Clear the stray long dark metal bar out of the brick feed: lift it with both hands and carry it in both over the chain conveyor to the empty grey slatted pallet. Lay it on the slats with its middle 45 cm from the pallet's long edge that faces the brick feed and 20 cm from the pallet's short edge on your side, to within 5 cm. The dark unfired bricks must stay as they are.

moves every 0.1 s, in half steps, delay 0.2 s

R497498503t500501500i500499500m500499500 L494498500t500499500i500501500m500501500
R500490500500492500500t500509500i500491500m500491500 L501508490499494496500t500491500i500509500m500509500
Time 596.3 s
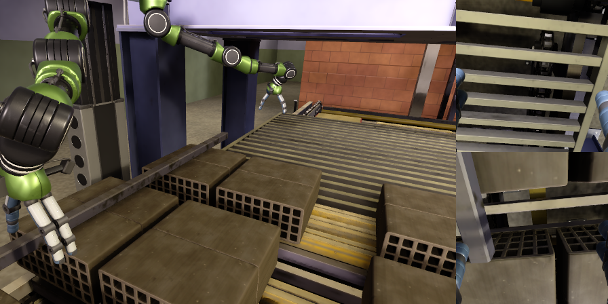C520 R416579355500600500590500456126t500425646i512574647m488574647e399508426 L565580661500600500410500544126t500575645i512426647m488426647e499508631

R504478495499480498500t500512500i500488500m500488500 L512524472497486489500t500488500i500512500m500512500
R509466488499466496500t500511500i500489500m500489500 L524544449494472478500t500489500i500511500m500511500
R512460485498452493500t500510499i500490499m500490499 L534562426492460469500t500489500i500511500m500511500
R516460486496442491500t500511500i500489500m500489500 L535572410491448464500t500489500i500511500m500511500
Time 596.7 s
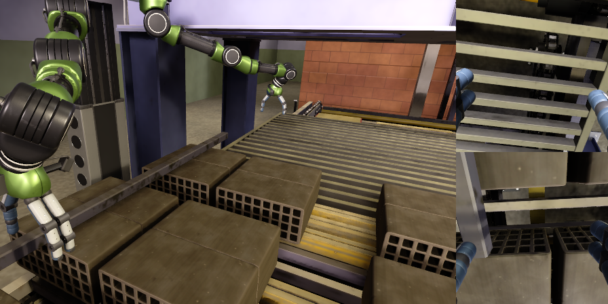C520 R417577354501600500593499462112t500435646i512564647m488564647e399508426 L567582659503600499408503539113t500566646i512436647m488436647e499507630

R516462494495438488500t500511500i500489500m500489500 L532574399490442462500t500489500i500511500m500511500
R514466504493436486500t500512500i500488500m500488500 L520566387488438459500t500489500i500511500m500511500
R510468517493436486500t500511500i500489500m500489500 L503554381486436459500t500489500i500511500m500511500
R506472531492436483500t500511500i500489500m500489500 L483534373486436461500t500489500i500511500m500511500
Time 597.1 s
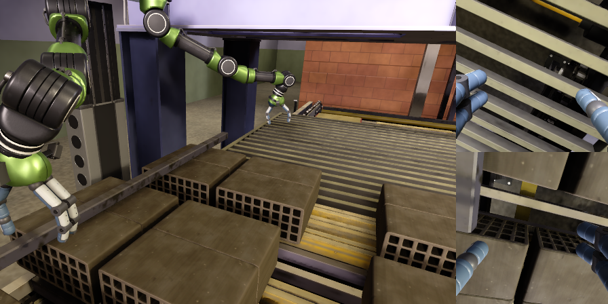C520 R420571351507600499600493494087t500447646i512551647m488551647e399516429 L574594643524597499403524510087t500553646i512448647m488448647e495519625

R503472544490436483500t500504500i500497500m500497500 L460514371485438465500t500496500i500503500m500503500
R498474551491438481500t500513498i500490499m500490499 L441494372486440469500t500487498i500510499m500510499
R497474557491442481500t500504500i500497500m500497500 L428478377485444473500t500497500i500502500m500502500
R496474559491446481500t500512498i500490499m500490499 L420466383485446477500t500489498i500510499m500510499
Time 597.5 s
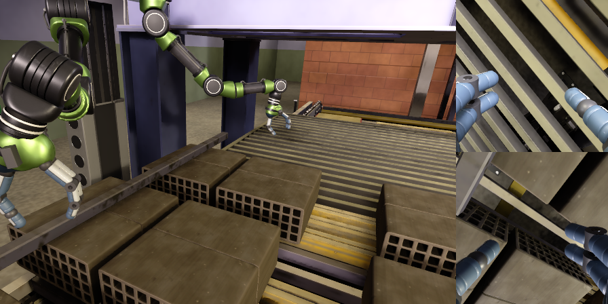C520 R422566356517599499594485532066t500458646i512541647m488541647e396530438 L572600622544590505414544473067t500543646i512458647m488458647e479543616

R498476560490450483500t500496500i500502500m500502500 L414458390485450479500t500503500i500499500m500499500
R498476560492452483500t500496500 L410452395486452484500
R499476558492454485500 L409448399485456486500t500506501
R499476558492454485500 L408446403486456490500
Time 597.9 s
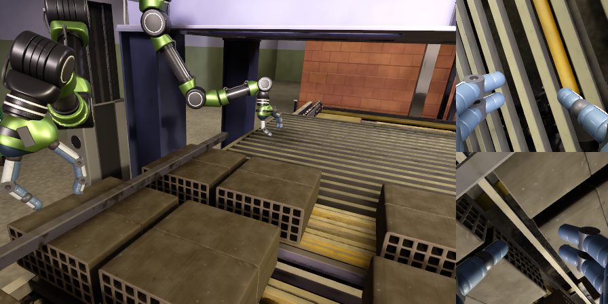C520 R422562366527596500577478560054t500465645i512535646m488535646e391542447 L559594602553584514434551445055t500536645i512464646m488464646e459557607

R501478558492454485500 L408444405486456490500
R501478558494456484500 L407444406486458492500
R501478556493456486500 L407442408486458492500
R499476556492456485500 L407442408485458494500
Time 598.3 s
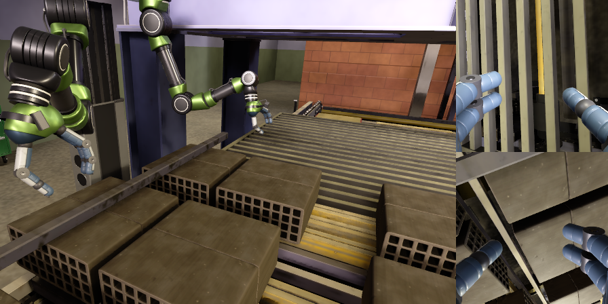C520 R422558375535594504556476580061t500461645i512539646m488539646e387549454 L544585585554581522454550427062t500540646i512462646m488462646e445564602

R501478556492456485500 L405442408483458493500
R501478556492456483500 L404444410483458493500
R502478554492456483500 L404444410483458493500
R499478556492456485500 L406444410481460493500
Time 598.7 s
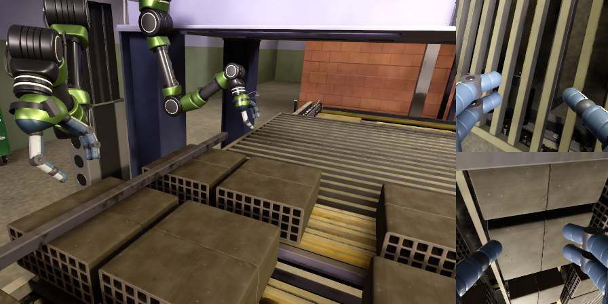C520 R423555385541591509532477592061t500461645i512539646m488539646e383554459 L528575569551581528476545414062t500540646i512462646m488462646e436566598

R501478556492456485500 L404444410482460491500
R501478556492456485500 L404446410480460490500
R499478556492456485500 L404444410480460490500
R499478558490456485500 L404444412478460490500
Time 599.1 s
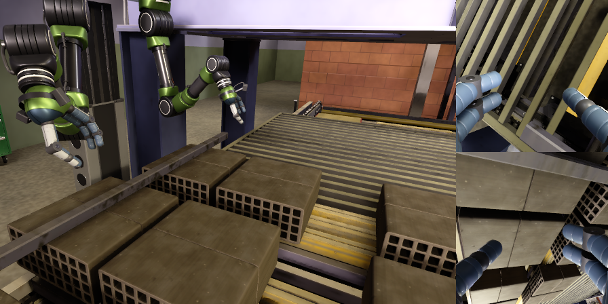C520 R423551394545588516505480598061t500461645i512539646m488539646e380557463 L512565554548582532500537407062t500540646i512461646m488462646e432567594

R498480560490458485500 L402444411478460488500
R498480560490458485500 L401446413476460487500
R500480560490456485500 L399446415476460487500
R500478560490456485500 L400446417476460487500
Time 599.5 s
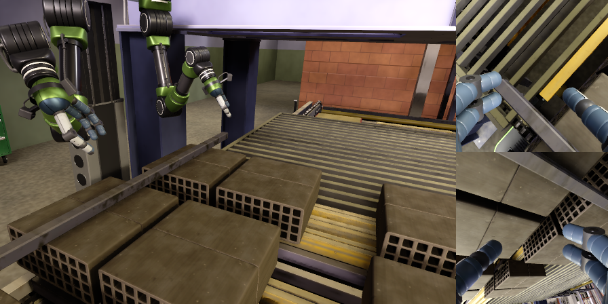C520 R423548403548585522479486597061t500461645i512539646m488539646e377559466 L496556538546582533524524406062t500540646i512461646m488461646e429566588

R499478558490458485500 L402448418478462490500
R498482551491462487500 L414454427480466490500
R499484543494468490500 L427462441484470491500
R500488531496478493500 L450474462489480495500
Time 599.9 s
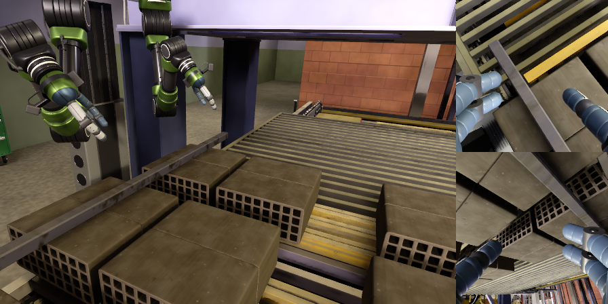C520 R423545413548583529454495589061t500461645i512539646m488539646e375561469 L479547523545583532546509412062t500540646i512461646m488461646e426563577

L474484481
L491494495498496499500
hold
hold
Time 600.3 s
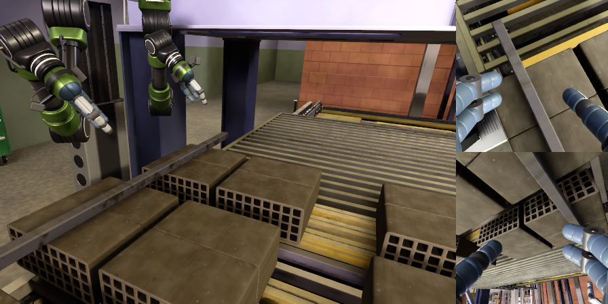C520 R423543417548581533444500583061t500461645i512539646m488539646e374561471 L472543516544584532556503417062t500540646i512461646m488461646e423561569

hold
hold
hold
R498498506 L499498504
R498496506 L498498506
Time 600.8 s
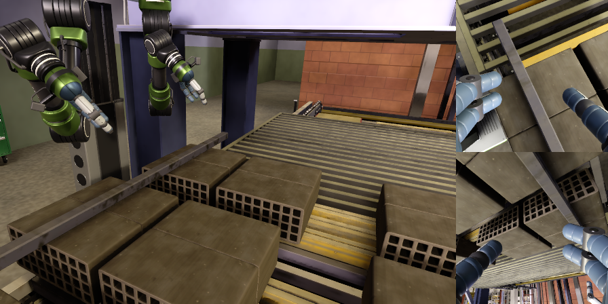C520 R423543417548581533444500583061t500461645i512539646m488539646e374561471 L471543516544584532556503417062t500540646i512461646m488461646e423560568

hold
hold
hold
hold
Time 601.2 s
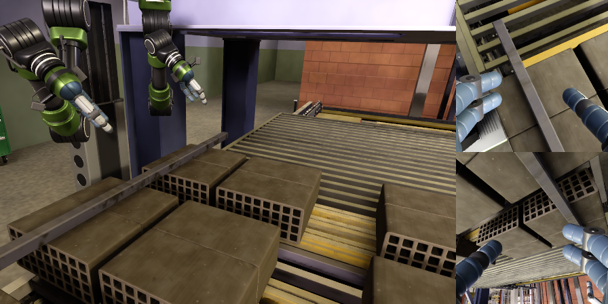C520 R423543418548581533444500583061t500461645i512539646m488539646e374561471 L471543517544584532556503417062t500540646i512461646m488461646e423560569

R499502504 L499502504
R499512504e501514498 L499512504e501512498
R499528504e501528498 L499528504e501528498
R499544504e501544498 L499544504e501544498
R499556502e499552502 L499558502e499552502
R499562502e498556506 L499564502e498556506
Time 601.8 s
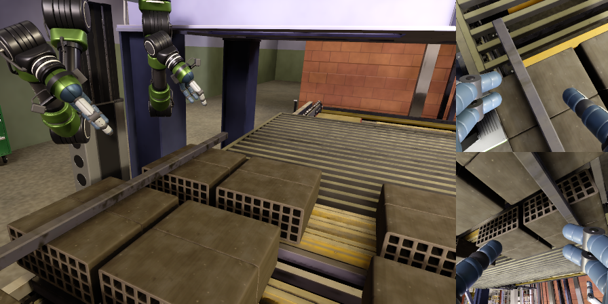C520 R423545418548581533444500583061t500461645i512539646m488539646e374563471 L471545517544584532556503417062t500540646i512461646m488461646e423562569

R499558504e499554504 L499560504e499556504
R499552504e500554500 L499554504e500554500
R499552504e501554498 L499554504e500554500
R499552504e501554498 L499554504e501554498
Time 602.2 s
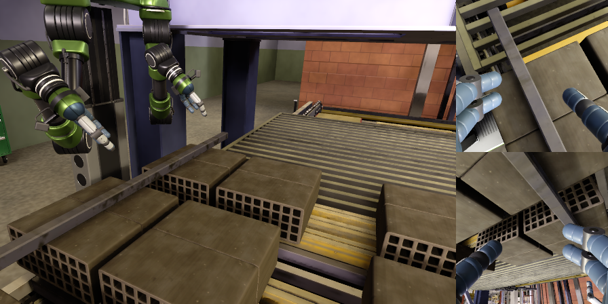C520 R423555418548581533444500583061t500461645i512539646m488539646e374572472 L471555517544584533556503417062t500540646i512461646m488461646e423572570

R499554504e501554498 L499554504e501554498
R499554504e501554498 L499554504e501554498
R499552504e501554498 L498552501e501554496
R499552504e501554496 L498552501e501554496
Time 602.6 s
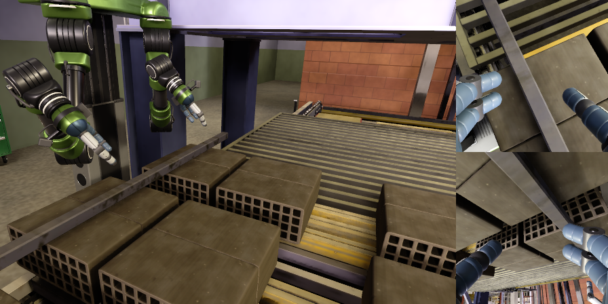C520 R423566418548581533444500583061t500461645i512539646m488539646e374584472 L471566517544584533556503417062t500540646i512461646m488461646e423583570

R498550501e502554494 L498550501e502554494
R498542501e503550488 L499542504e503552490
R499528502e503536488 L499530504e503538490
hold
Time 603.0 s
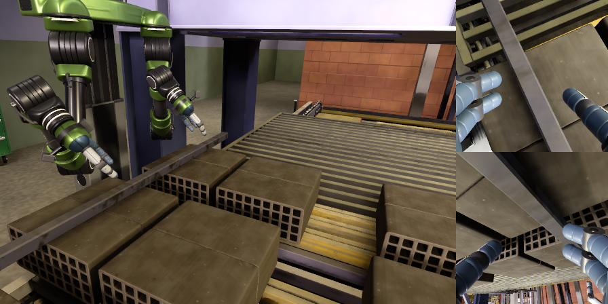C520 R423574418548581533444500583061t500461645i512539646m488539646e374591472 L471574517544584532556503417062t500540646i512461646m488461646e423590569

hold
L499500504
hold
hold
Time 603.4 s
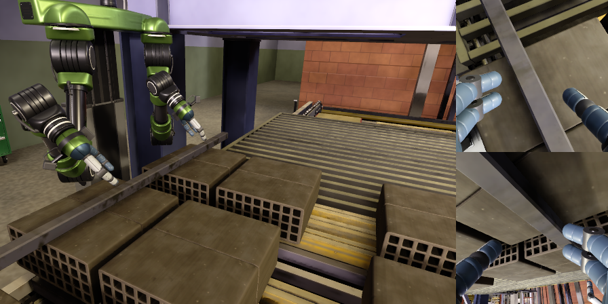C520 R423577418548581533444500583061t500461645i512539646m488539646e374596470 L471578517544584532556503417062t500540646i512461646m488461646e423595568

hold
R499514502 L503514503
R500528500502500501500 L506528502
R500546500 L506548502
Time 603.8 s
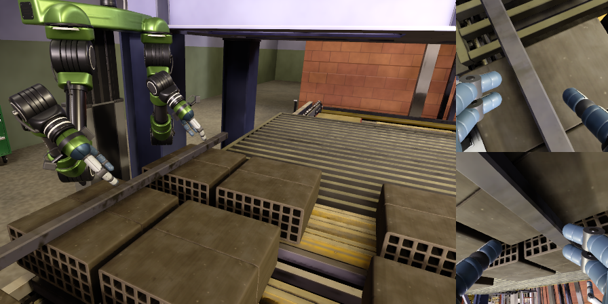C520 R423577418548581533444500583061t500461645i512539646m488539646e374596470 L471578517544584532556503417062t500540646i512461646m488461646e423595568

R499556502t500502500i500497500m500497500 L503558503t500497500i500502500m500502500
R499554504t500504500 L501556504t500496500i500503500m500503500
R499544504t500502500 L499544504t500497500i500502500m500502500
R499526502t500505500i500497500m500497500 L499526502500502500500t500495499i500504500m500504500
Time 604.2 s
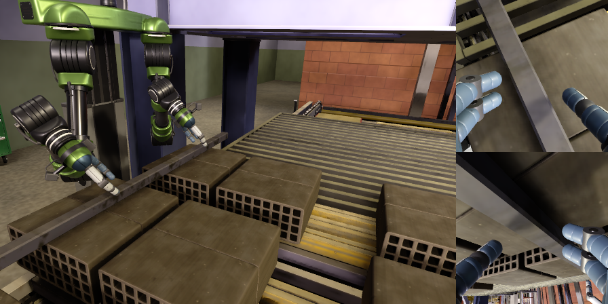C520 R424585417548581534444498583059t500461645i512538646m488538646e373598474 L472586517543584533556503417060t500539646i512462646m488462646e423597573

Rt500500501i500499500m500499500 Lt500500499i500501500m500501500
Rt500499500 L499504502t500501500
Rt500504500i500496500m500496500 Lt500496500i500504500m500504500
Ri500495500m500495500 Lt500496501i500505500m500505500
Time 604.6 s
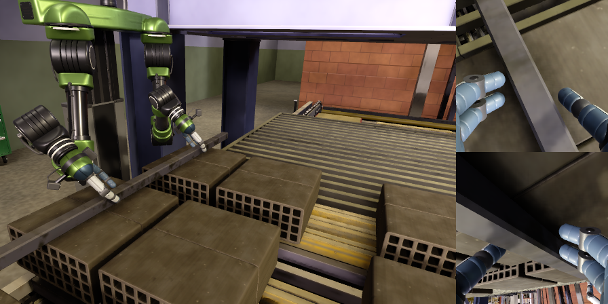C520 R424590417548581534444499583054t500464646i512535646m488535646e372599478 L472590517544584533556503417055t500536645i512465646m488465646e422599577

R499498504 Lt500495500
Rt500505500i500495500m500495500 Lt500495500i500505500m500505500
Rt500505500i500495500m500495500 Lt500495500i500501500m500505500
Rt500505500i500495500m500495500 Lt500495500i500499500m500505500
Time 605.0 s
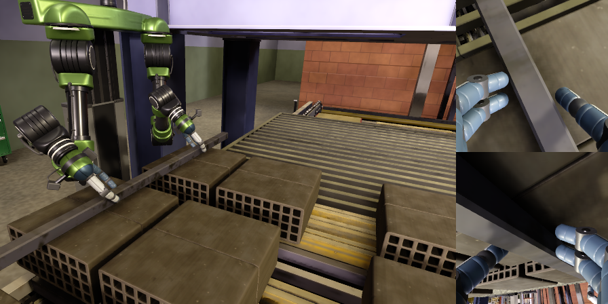C520 R424590417548581534444499583046t500468645i512531646m488531646e372599478 L472590517544584532556503417046t500532645i512468647m488469647e422599577

Rt500499500i500495500m500501500 Lt500495500i500499500m500505500
Rt500499500i500495500m500501500 Lt500501500m500505500
Ri500495500 Lt500501500m500505500
Ri500495500 Lm500505500
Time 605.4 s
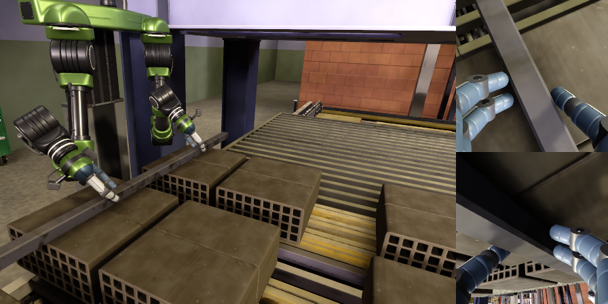C520 R424590417548581534444499583040t500471646i512526646m488530647e372599478 L472590517544584532556503417039t500527646i512468647m488475647e422599577

Ri500495500 Lm500505500
Ri500495500 Lm500505500
Ri500495500 Lm500505500
Ri500495500 Lt500496499i500503499m500503499
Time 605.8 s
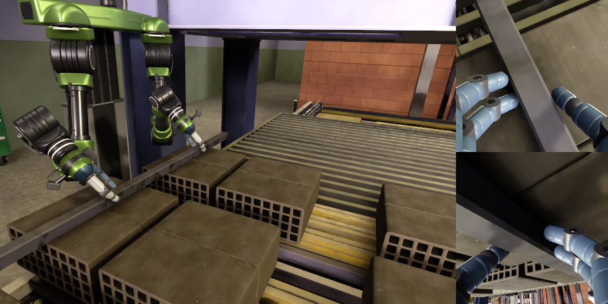C520 R424590417548581534444499583037t500470646i512519647m488530647e372599478 L472590517544584533556503417038t500529646i512468647m488480647e422599577

Rt500505499i500497499m500496499 Lt500489497i500508498m500507497
Rt500511497i500493497m500491498 Lt500487496i500510498m500508496
Rt500513497i500492497m500490498 Lm500509497
Rt500514496i500490496m500490498 Lt500486496i500511498m500511496
Rt500515495i500488495m500488497 Lt500484495i500513497m500513495
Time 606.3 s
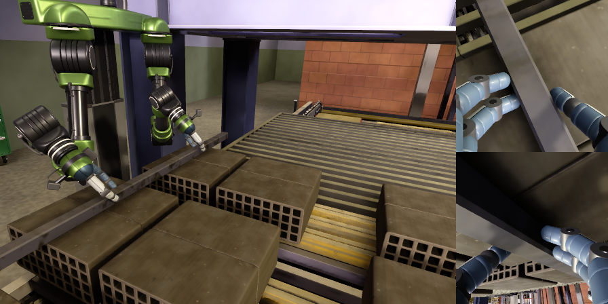C520 R424590417548581534444499583034t500472645i512517646m488528646e372599478 L472590517544584533556503417033t500526645i512470646m488482646e422599577

Rt500517494i500486494m500486496 Lt500482494i500515497m500515495
Rt500520493i500484494m500484496 Lt500479493i500517496m500517494
Rt500522492i500482493m500482495 Lt500477491i500519495m500519493
Rt500523491i500481492
R497492503 L498492501
R497480503m500482495 L498482501
R498464501 L498466501
R499446502 L497448503
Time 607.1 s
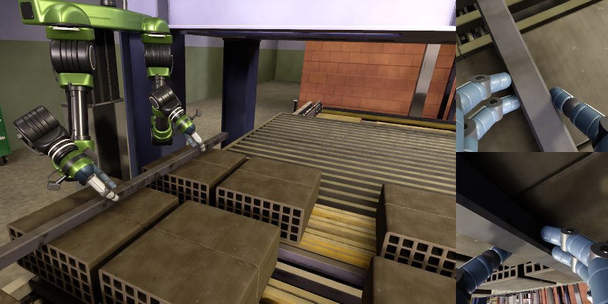C520 R424590417547581534443498582031t500474644i512517646m488528646e372599478 L472590517543584533556504418032t500525644i512471646m488482646e422599577

R499440504 L496442505
R497438503 L496442505
R497452503 L497454503
R498470501
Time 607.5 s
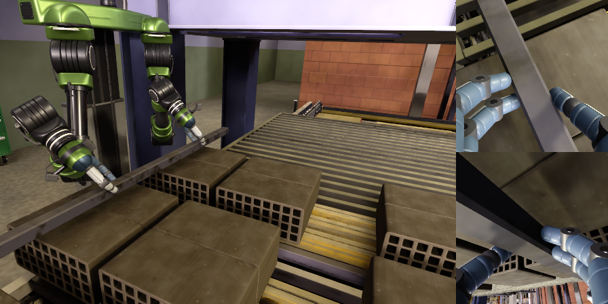C520 R424583417547581534443499582031t500474644i512517646m488528646e373598474 L473583517543584533556503417031t500525644i512471646m488482646e423597573

hold
hold
R497492503
hold
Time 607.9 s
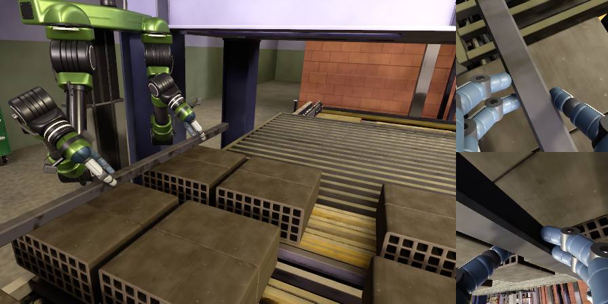C520 R424579417547581534443498582031t500474644i512517646m488528646e374596471 L473579516543584533556503418031t500525644i512471646m488482646e424596569

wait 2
R511492520 L509494521
R524492540 L523494539
R542492565 L540494565
R556492584 L554496583
R566492599 L566494601
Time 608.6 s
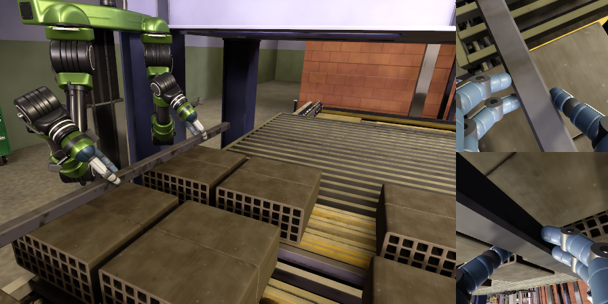C520 R426579420547581534443498582031t500474644i512517646m488528646e374596472 L475579520543584533556503418031t500525644i512471646m488482646e424596570

R574492609 L572496611500500500500
R575494614 L572494615
R574494616 L572494617
R574494617 L571494619
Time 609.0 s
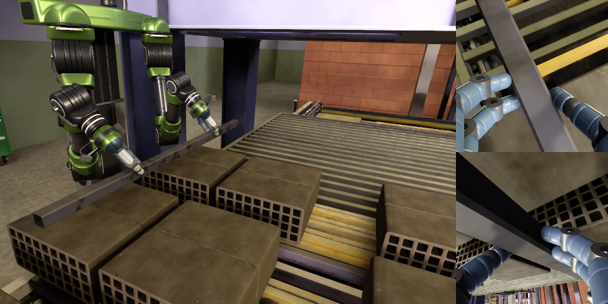C520 R438579437547581534443499582031t500474644i512517646m488528646e377599481 L487579536543584533557503418031t500525644i512471646m488482646e427599579

R574492617 L571494619
R573492619501502498500 L571494621
R573492619 L569494620
R571492621 L568494622
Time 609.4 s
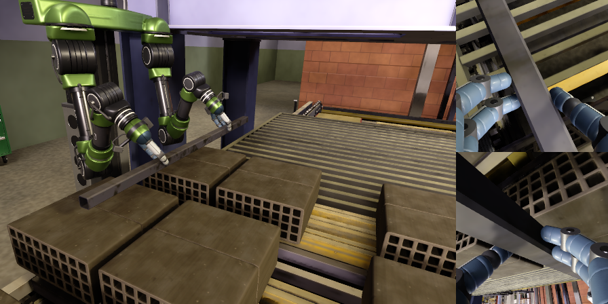C520 R451579456547582534443499582031t500474644i512517646m488528646e380601490 L499579556543584533557503418031t500525644i512471646m488483646e430601588

R569492620 L566494622
R569492620 L566494622501500498500
R569494618 L565494621
R569494620 L565494621
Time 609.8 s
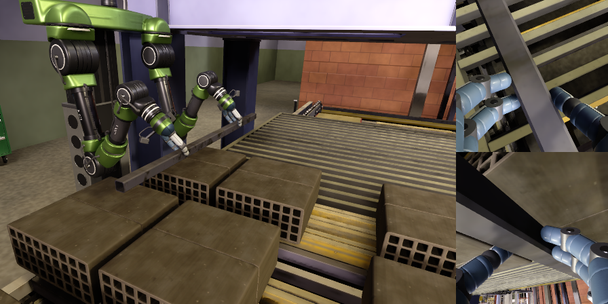C520 R464579476547581534443499582031t500474644i512517646m488528646e382602497 L512579576543584533557503418031t500525644i512471646m488483646e433601595

R567494620 L565494621
R565492621501500498500 L562494623500502500500
R565492621 L560494622
R565492621 L560492624502500501500
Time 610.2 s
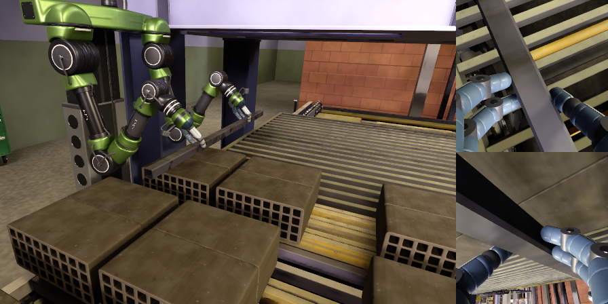C520 R476579496547581534443499582032t500474644i512517646m488528646e387601502 L523579596543584534558503419031t500525644i512471646m488483646e437601601

R563494621502502501500 L560492624
R560492622 L558492623
R560492622 L558492623
R558492621 L556492623
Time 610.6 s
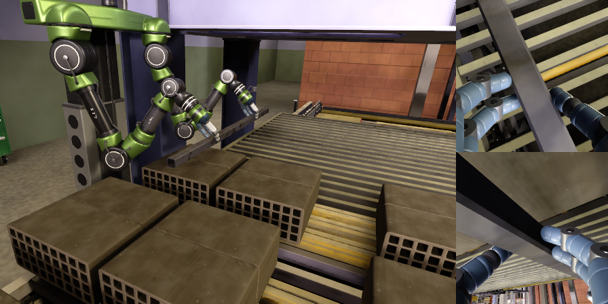C520 R488579517546581535442499581031t500474644i512517646m488528646e394599508 L534579617542584534559504419031t500525644i512471646m488483646e445599608

R558492621 L556490623
R556492621t500522492m500481494 L554490622
R556492623501502498500 L553490624500502500500
R554492622 L553490624
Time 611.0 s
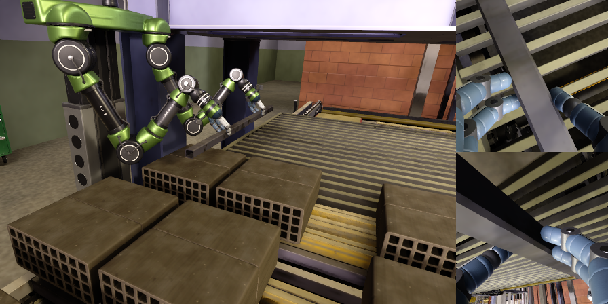C520 R498579538546582535442498581031t500474644i512517646m488528646e403596517 L545579639541584534559504419031t500525644i512471646m488483646e453595617

R553492624 L553490624
R553492624 L551490624
R551492624 L551490626501502498500
R551490624 L549490625
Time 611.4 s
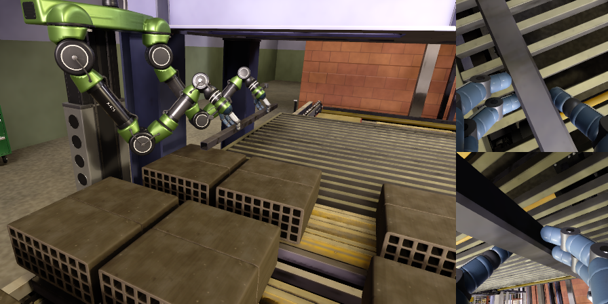C520 R509579560546582535441498581031t500474644i512517646m488528646e411590527 L555579660541585534559504419031t500525644i512471646m488483646e461589627

R549490625501502498500 L549490625
R547496625 L547494625
R545504624 L547502625501502498500
R542522619 L544520620
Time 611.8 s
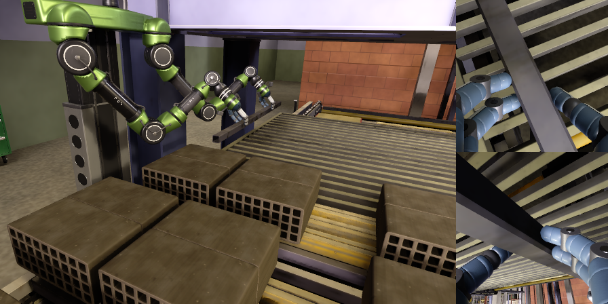C520 R518579581546582535441499581031t500474644i512517646m488528646e418582538 L564580682541585534559504420031t500525644i512471646m488483646e468581638

R539542610 L540540610
R531572591 L531568591
R522594570 L522592570
R513612545 L513610545
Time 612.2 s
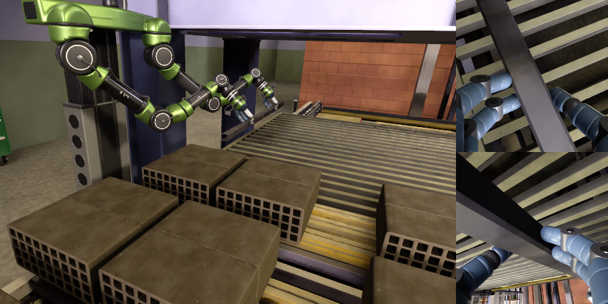C520 R527585602546582535441499581031t500474644i512517646m488528646e424572548 L573586702541585534559504420031t500525644i512471646m488483646e473570649

R504622524 L506620524
R498626508 L500624508501502498500
R494624500 L496624501
R495610496 L492612498
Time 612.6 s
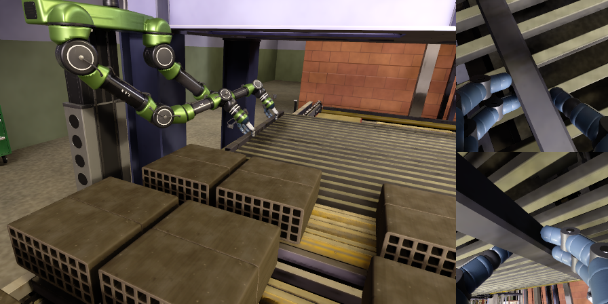C520 R530605610546582535441499581031t500474644i512517646m488528646e424568552 L576605711541584534559503420031t500525644i512471646m488483646e473567653

R493592496501502498500 L493594496
R495566496 L493568496
R493546496 L493546496
R493526496 L493526496
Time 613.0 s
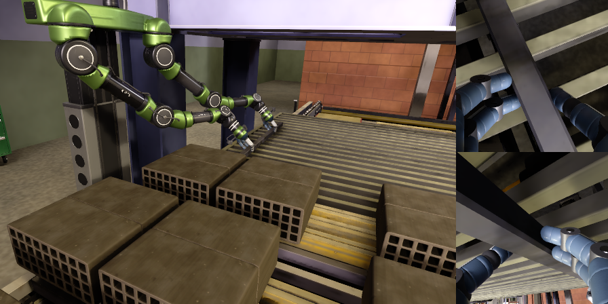C520 R530625611546581535441499581031t500474644i512517646m488528646e424568552 L576625711542584534559503420031t500525644i512471646m488483646e473567653

R493516496 L493514494
R495506495 L495502495
R495498495
hold
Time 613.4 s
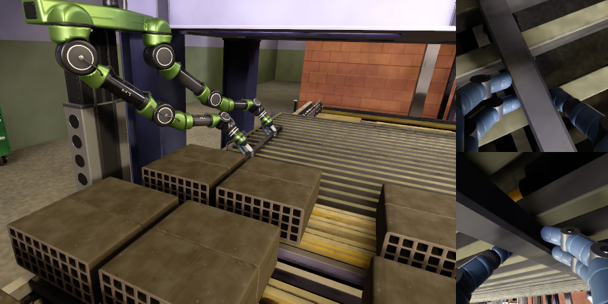C520 R530631611547581535441499581031t500474644i512517646m488528646e425567553 L576631711542584534560503420031t500525644i512471646m488483646e474565654

hold
R495498496500500500500t500517495i500486495m500485496 L495500496t500483494i500514496m500513495
Rt500506499i500495499m500495499 Lt500494499i500505499m500505499
Rt500499500i500501500m500501500 Lt500501500i500499500m500499500
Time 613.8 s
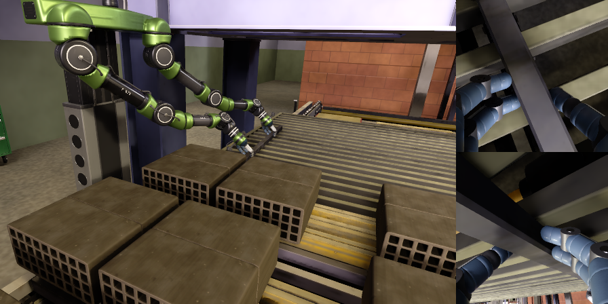C520 R530631611547581535441499581031t500474644i512517646m488527646e426566553 L576632711542584534559503420031t500525644i512471646m488483646e475564654

Rt500498500i500502500m500502500 Lt500502500i500498500m500498500
Rt500497500i500503500m500503500 Lt500503500i500497500m500497500
Rt500496500i500504500m500504500 Lt500504500i500496500m500496500
Rt500491500i500517500m500509500 Lt500510500i500490500m500483500
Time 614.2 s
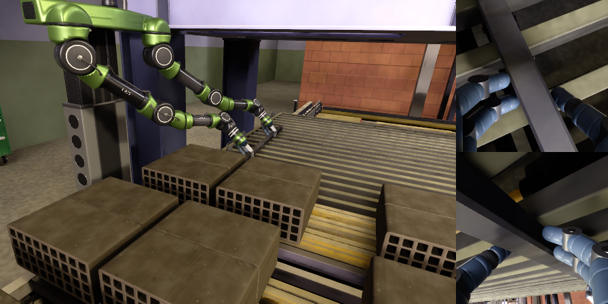C520 R530631610547581536441499580037t500471645i512520646m488530646e426566553 L576632711542584534559503419037t500528645i512469646m488480646e475563654

Rt500493500i500515500m500507500 Lt500508500i500493500m500485500
Rt500496500m500503500 Li500497500
Rm500499501 Li500502501
R496494499t500496500i500506500m500503500 L497492497t500505501i500498501m500494500
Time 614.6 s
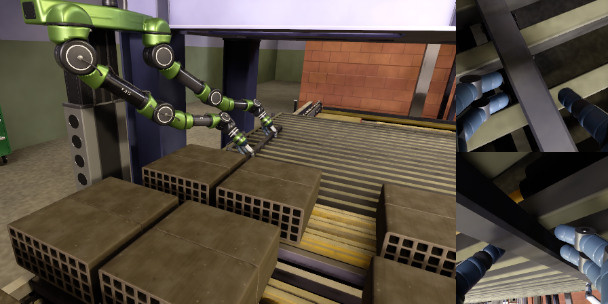C520 R530631610547581535441499581054t500464645i512533647m488537646e426566553 L576632711542584534559503419055t500536645i512462646m488467647e475563654

R497476497t500491500i500510500m500508500 L495474496t500509500i500493500m500490500
R495450496t500491501 L493450496t500508500i500493500
R487420494 L485418494
R475398491i500502500 L475396491m500498500
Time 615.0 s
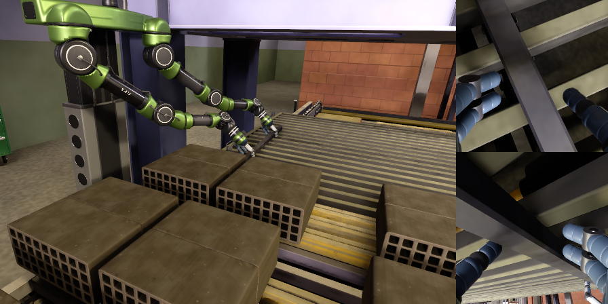C520 R530630610547581535441499581065t500459645i512541647m488541646e425566553 L576630711542584534559503419066t500542645i512459647m488459647e475564654

R460388487t500499500 L461388485
R447394481 L447394481i500499500
R444418478 L443416480
R447442481 L447440481
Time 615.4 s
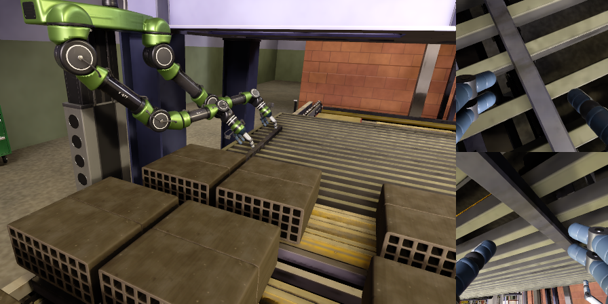C520 R526613609547581535441499581073t500454646i512544647m488544646e421572551 L572614709542584534559503419073t500545645i512456647m488455646e470571651

R464468488 L464468488
hold
R492496498 L492494498
hold
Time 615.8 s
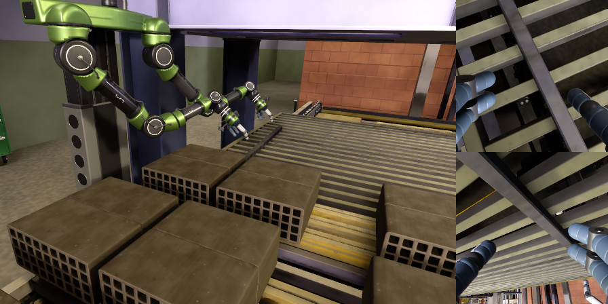C520 R518604606547581535441499581073t500454646i512544647m488544646e416579548 L564604707542584534559503419073t500545645i512455647m488455646e465577648

hold
hold
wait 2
R497498497 L497496497
R497498495 L497494495
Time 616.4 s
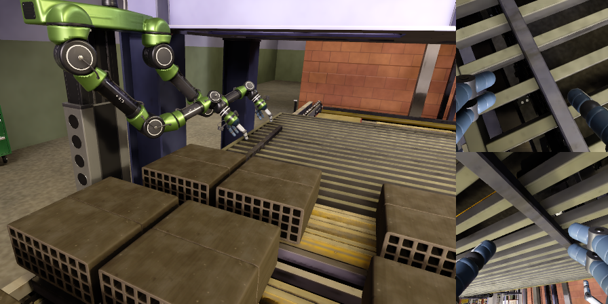C520 R518604606547581535441499581073t500454646i512544647m488544646e415579548 L564604706542584534559503419073t500545645i512455647m488455646e465577648

hold
hold
hold
L496498499
hold
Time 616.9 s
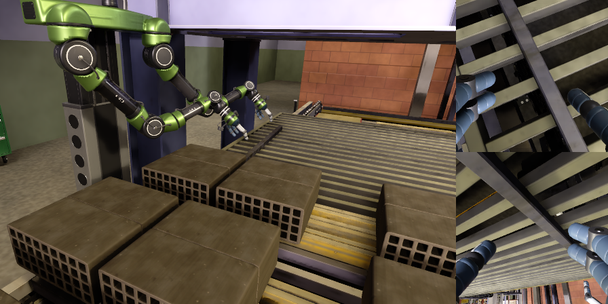C520 R518604606547581535441499581073t500454646i512544647m488544646e415579547 L564604706542584534559503419073t500545645i512455647m488455646e465577648

hold
hold
hold
hold
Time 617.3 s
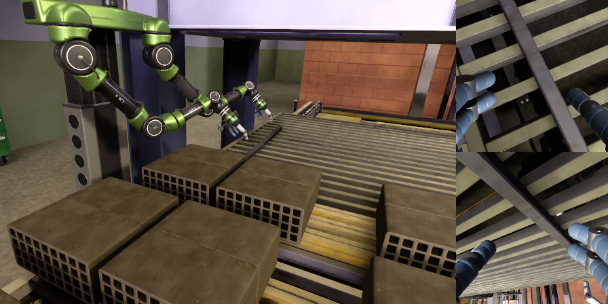C520 R518604606547581535441499581073t500454646i512544647m488544646e415579547 L564604706542584534559503419073t500545645i512455647m488455646e465577648

hold
hold
hold
hold
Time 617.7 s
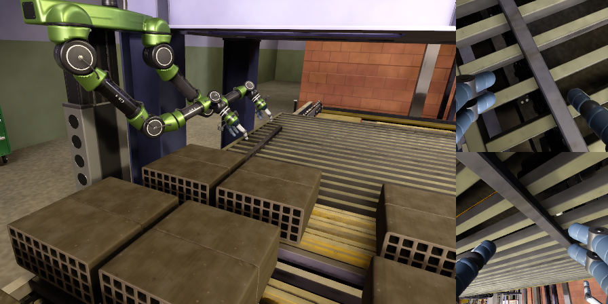C520 R518604606547581535441499581073t500454646i512544647m488544646e415579547 L564604706542584534559503419073t500545645i512455647m488455646e465577648

done
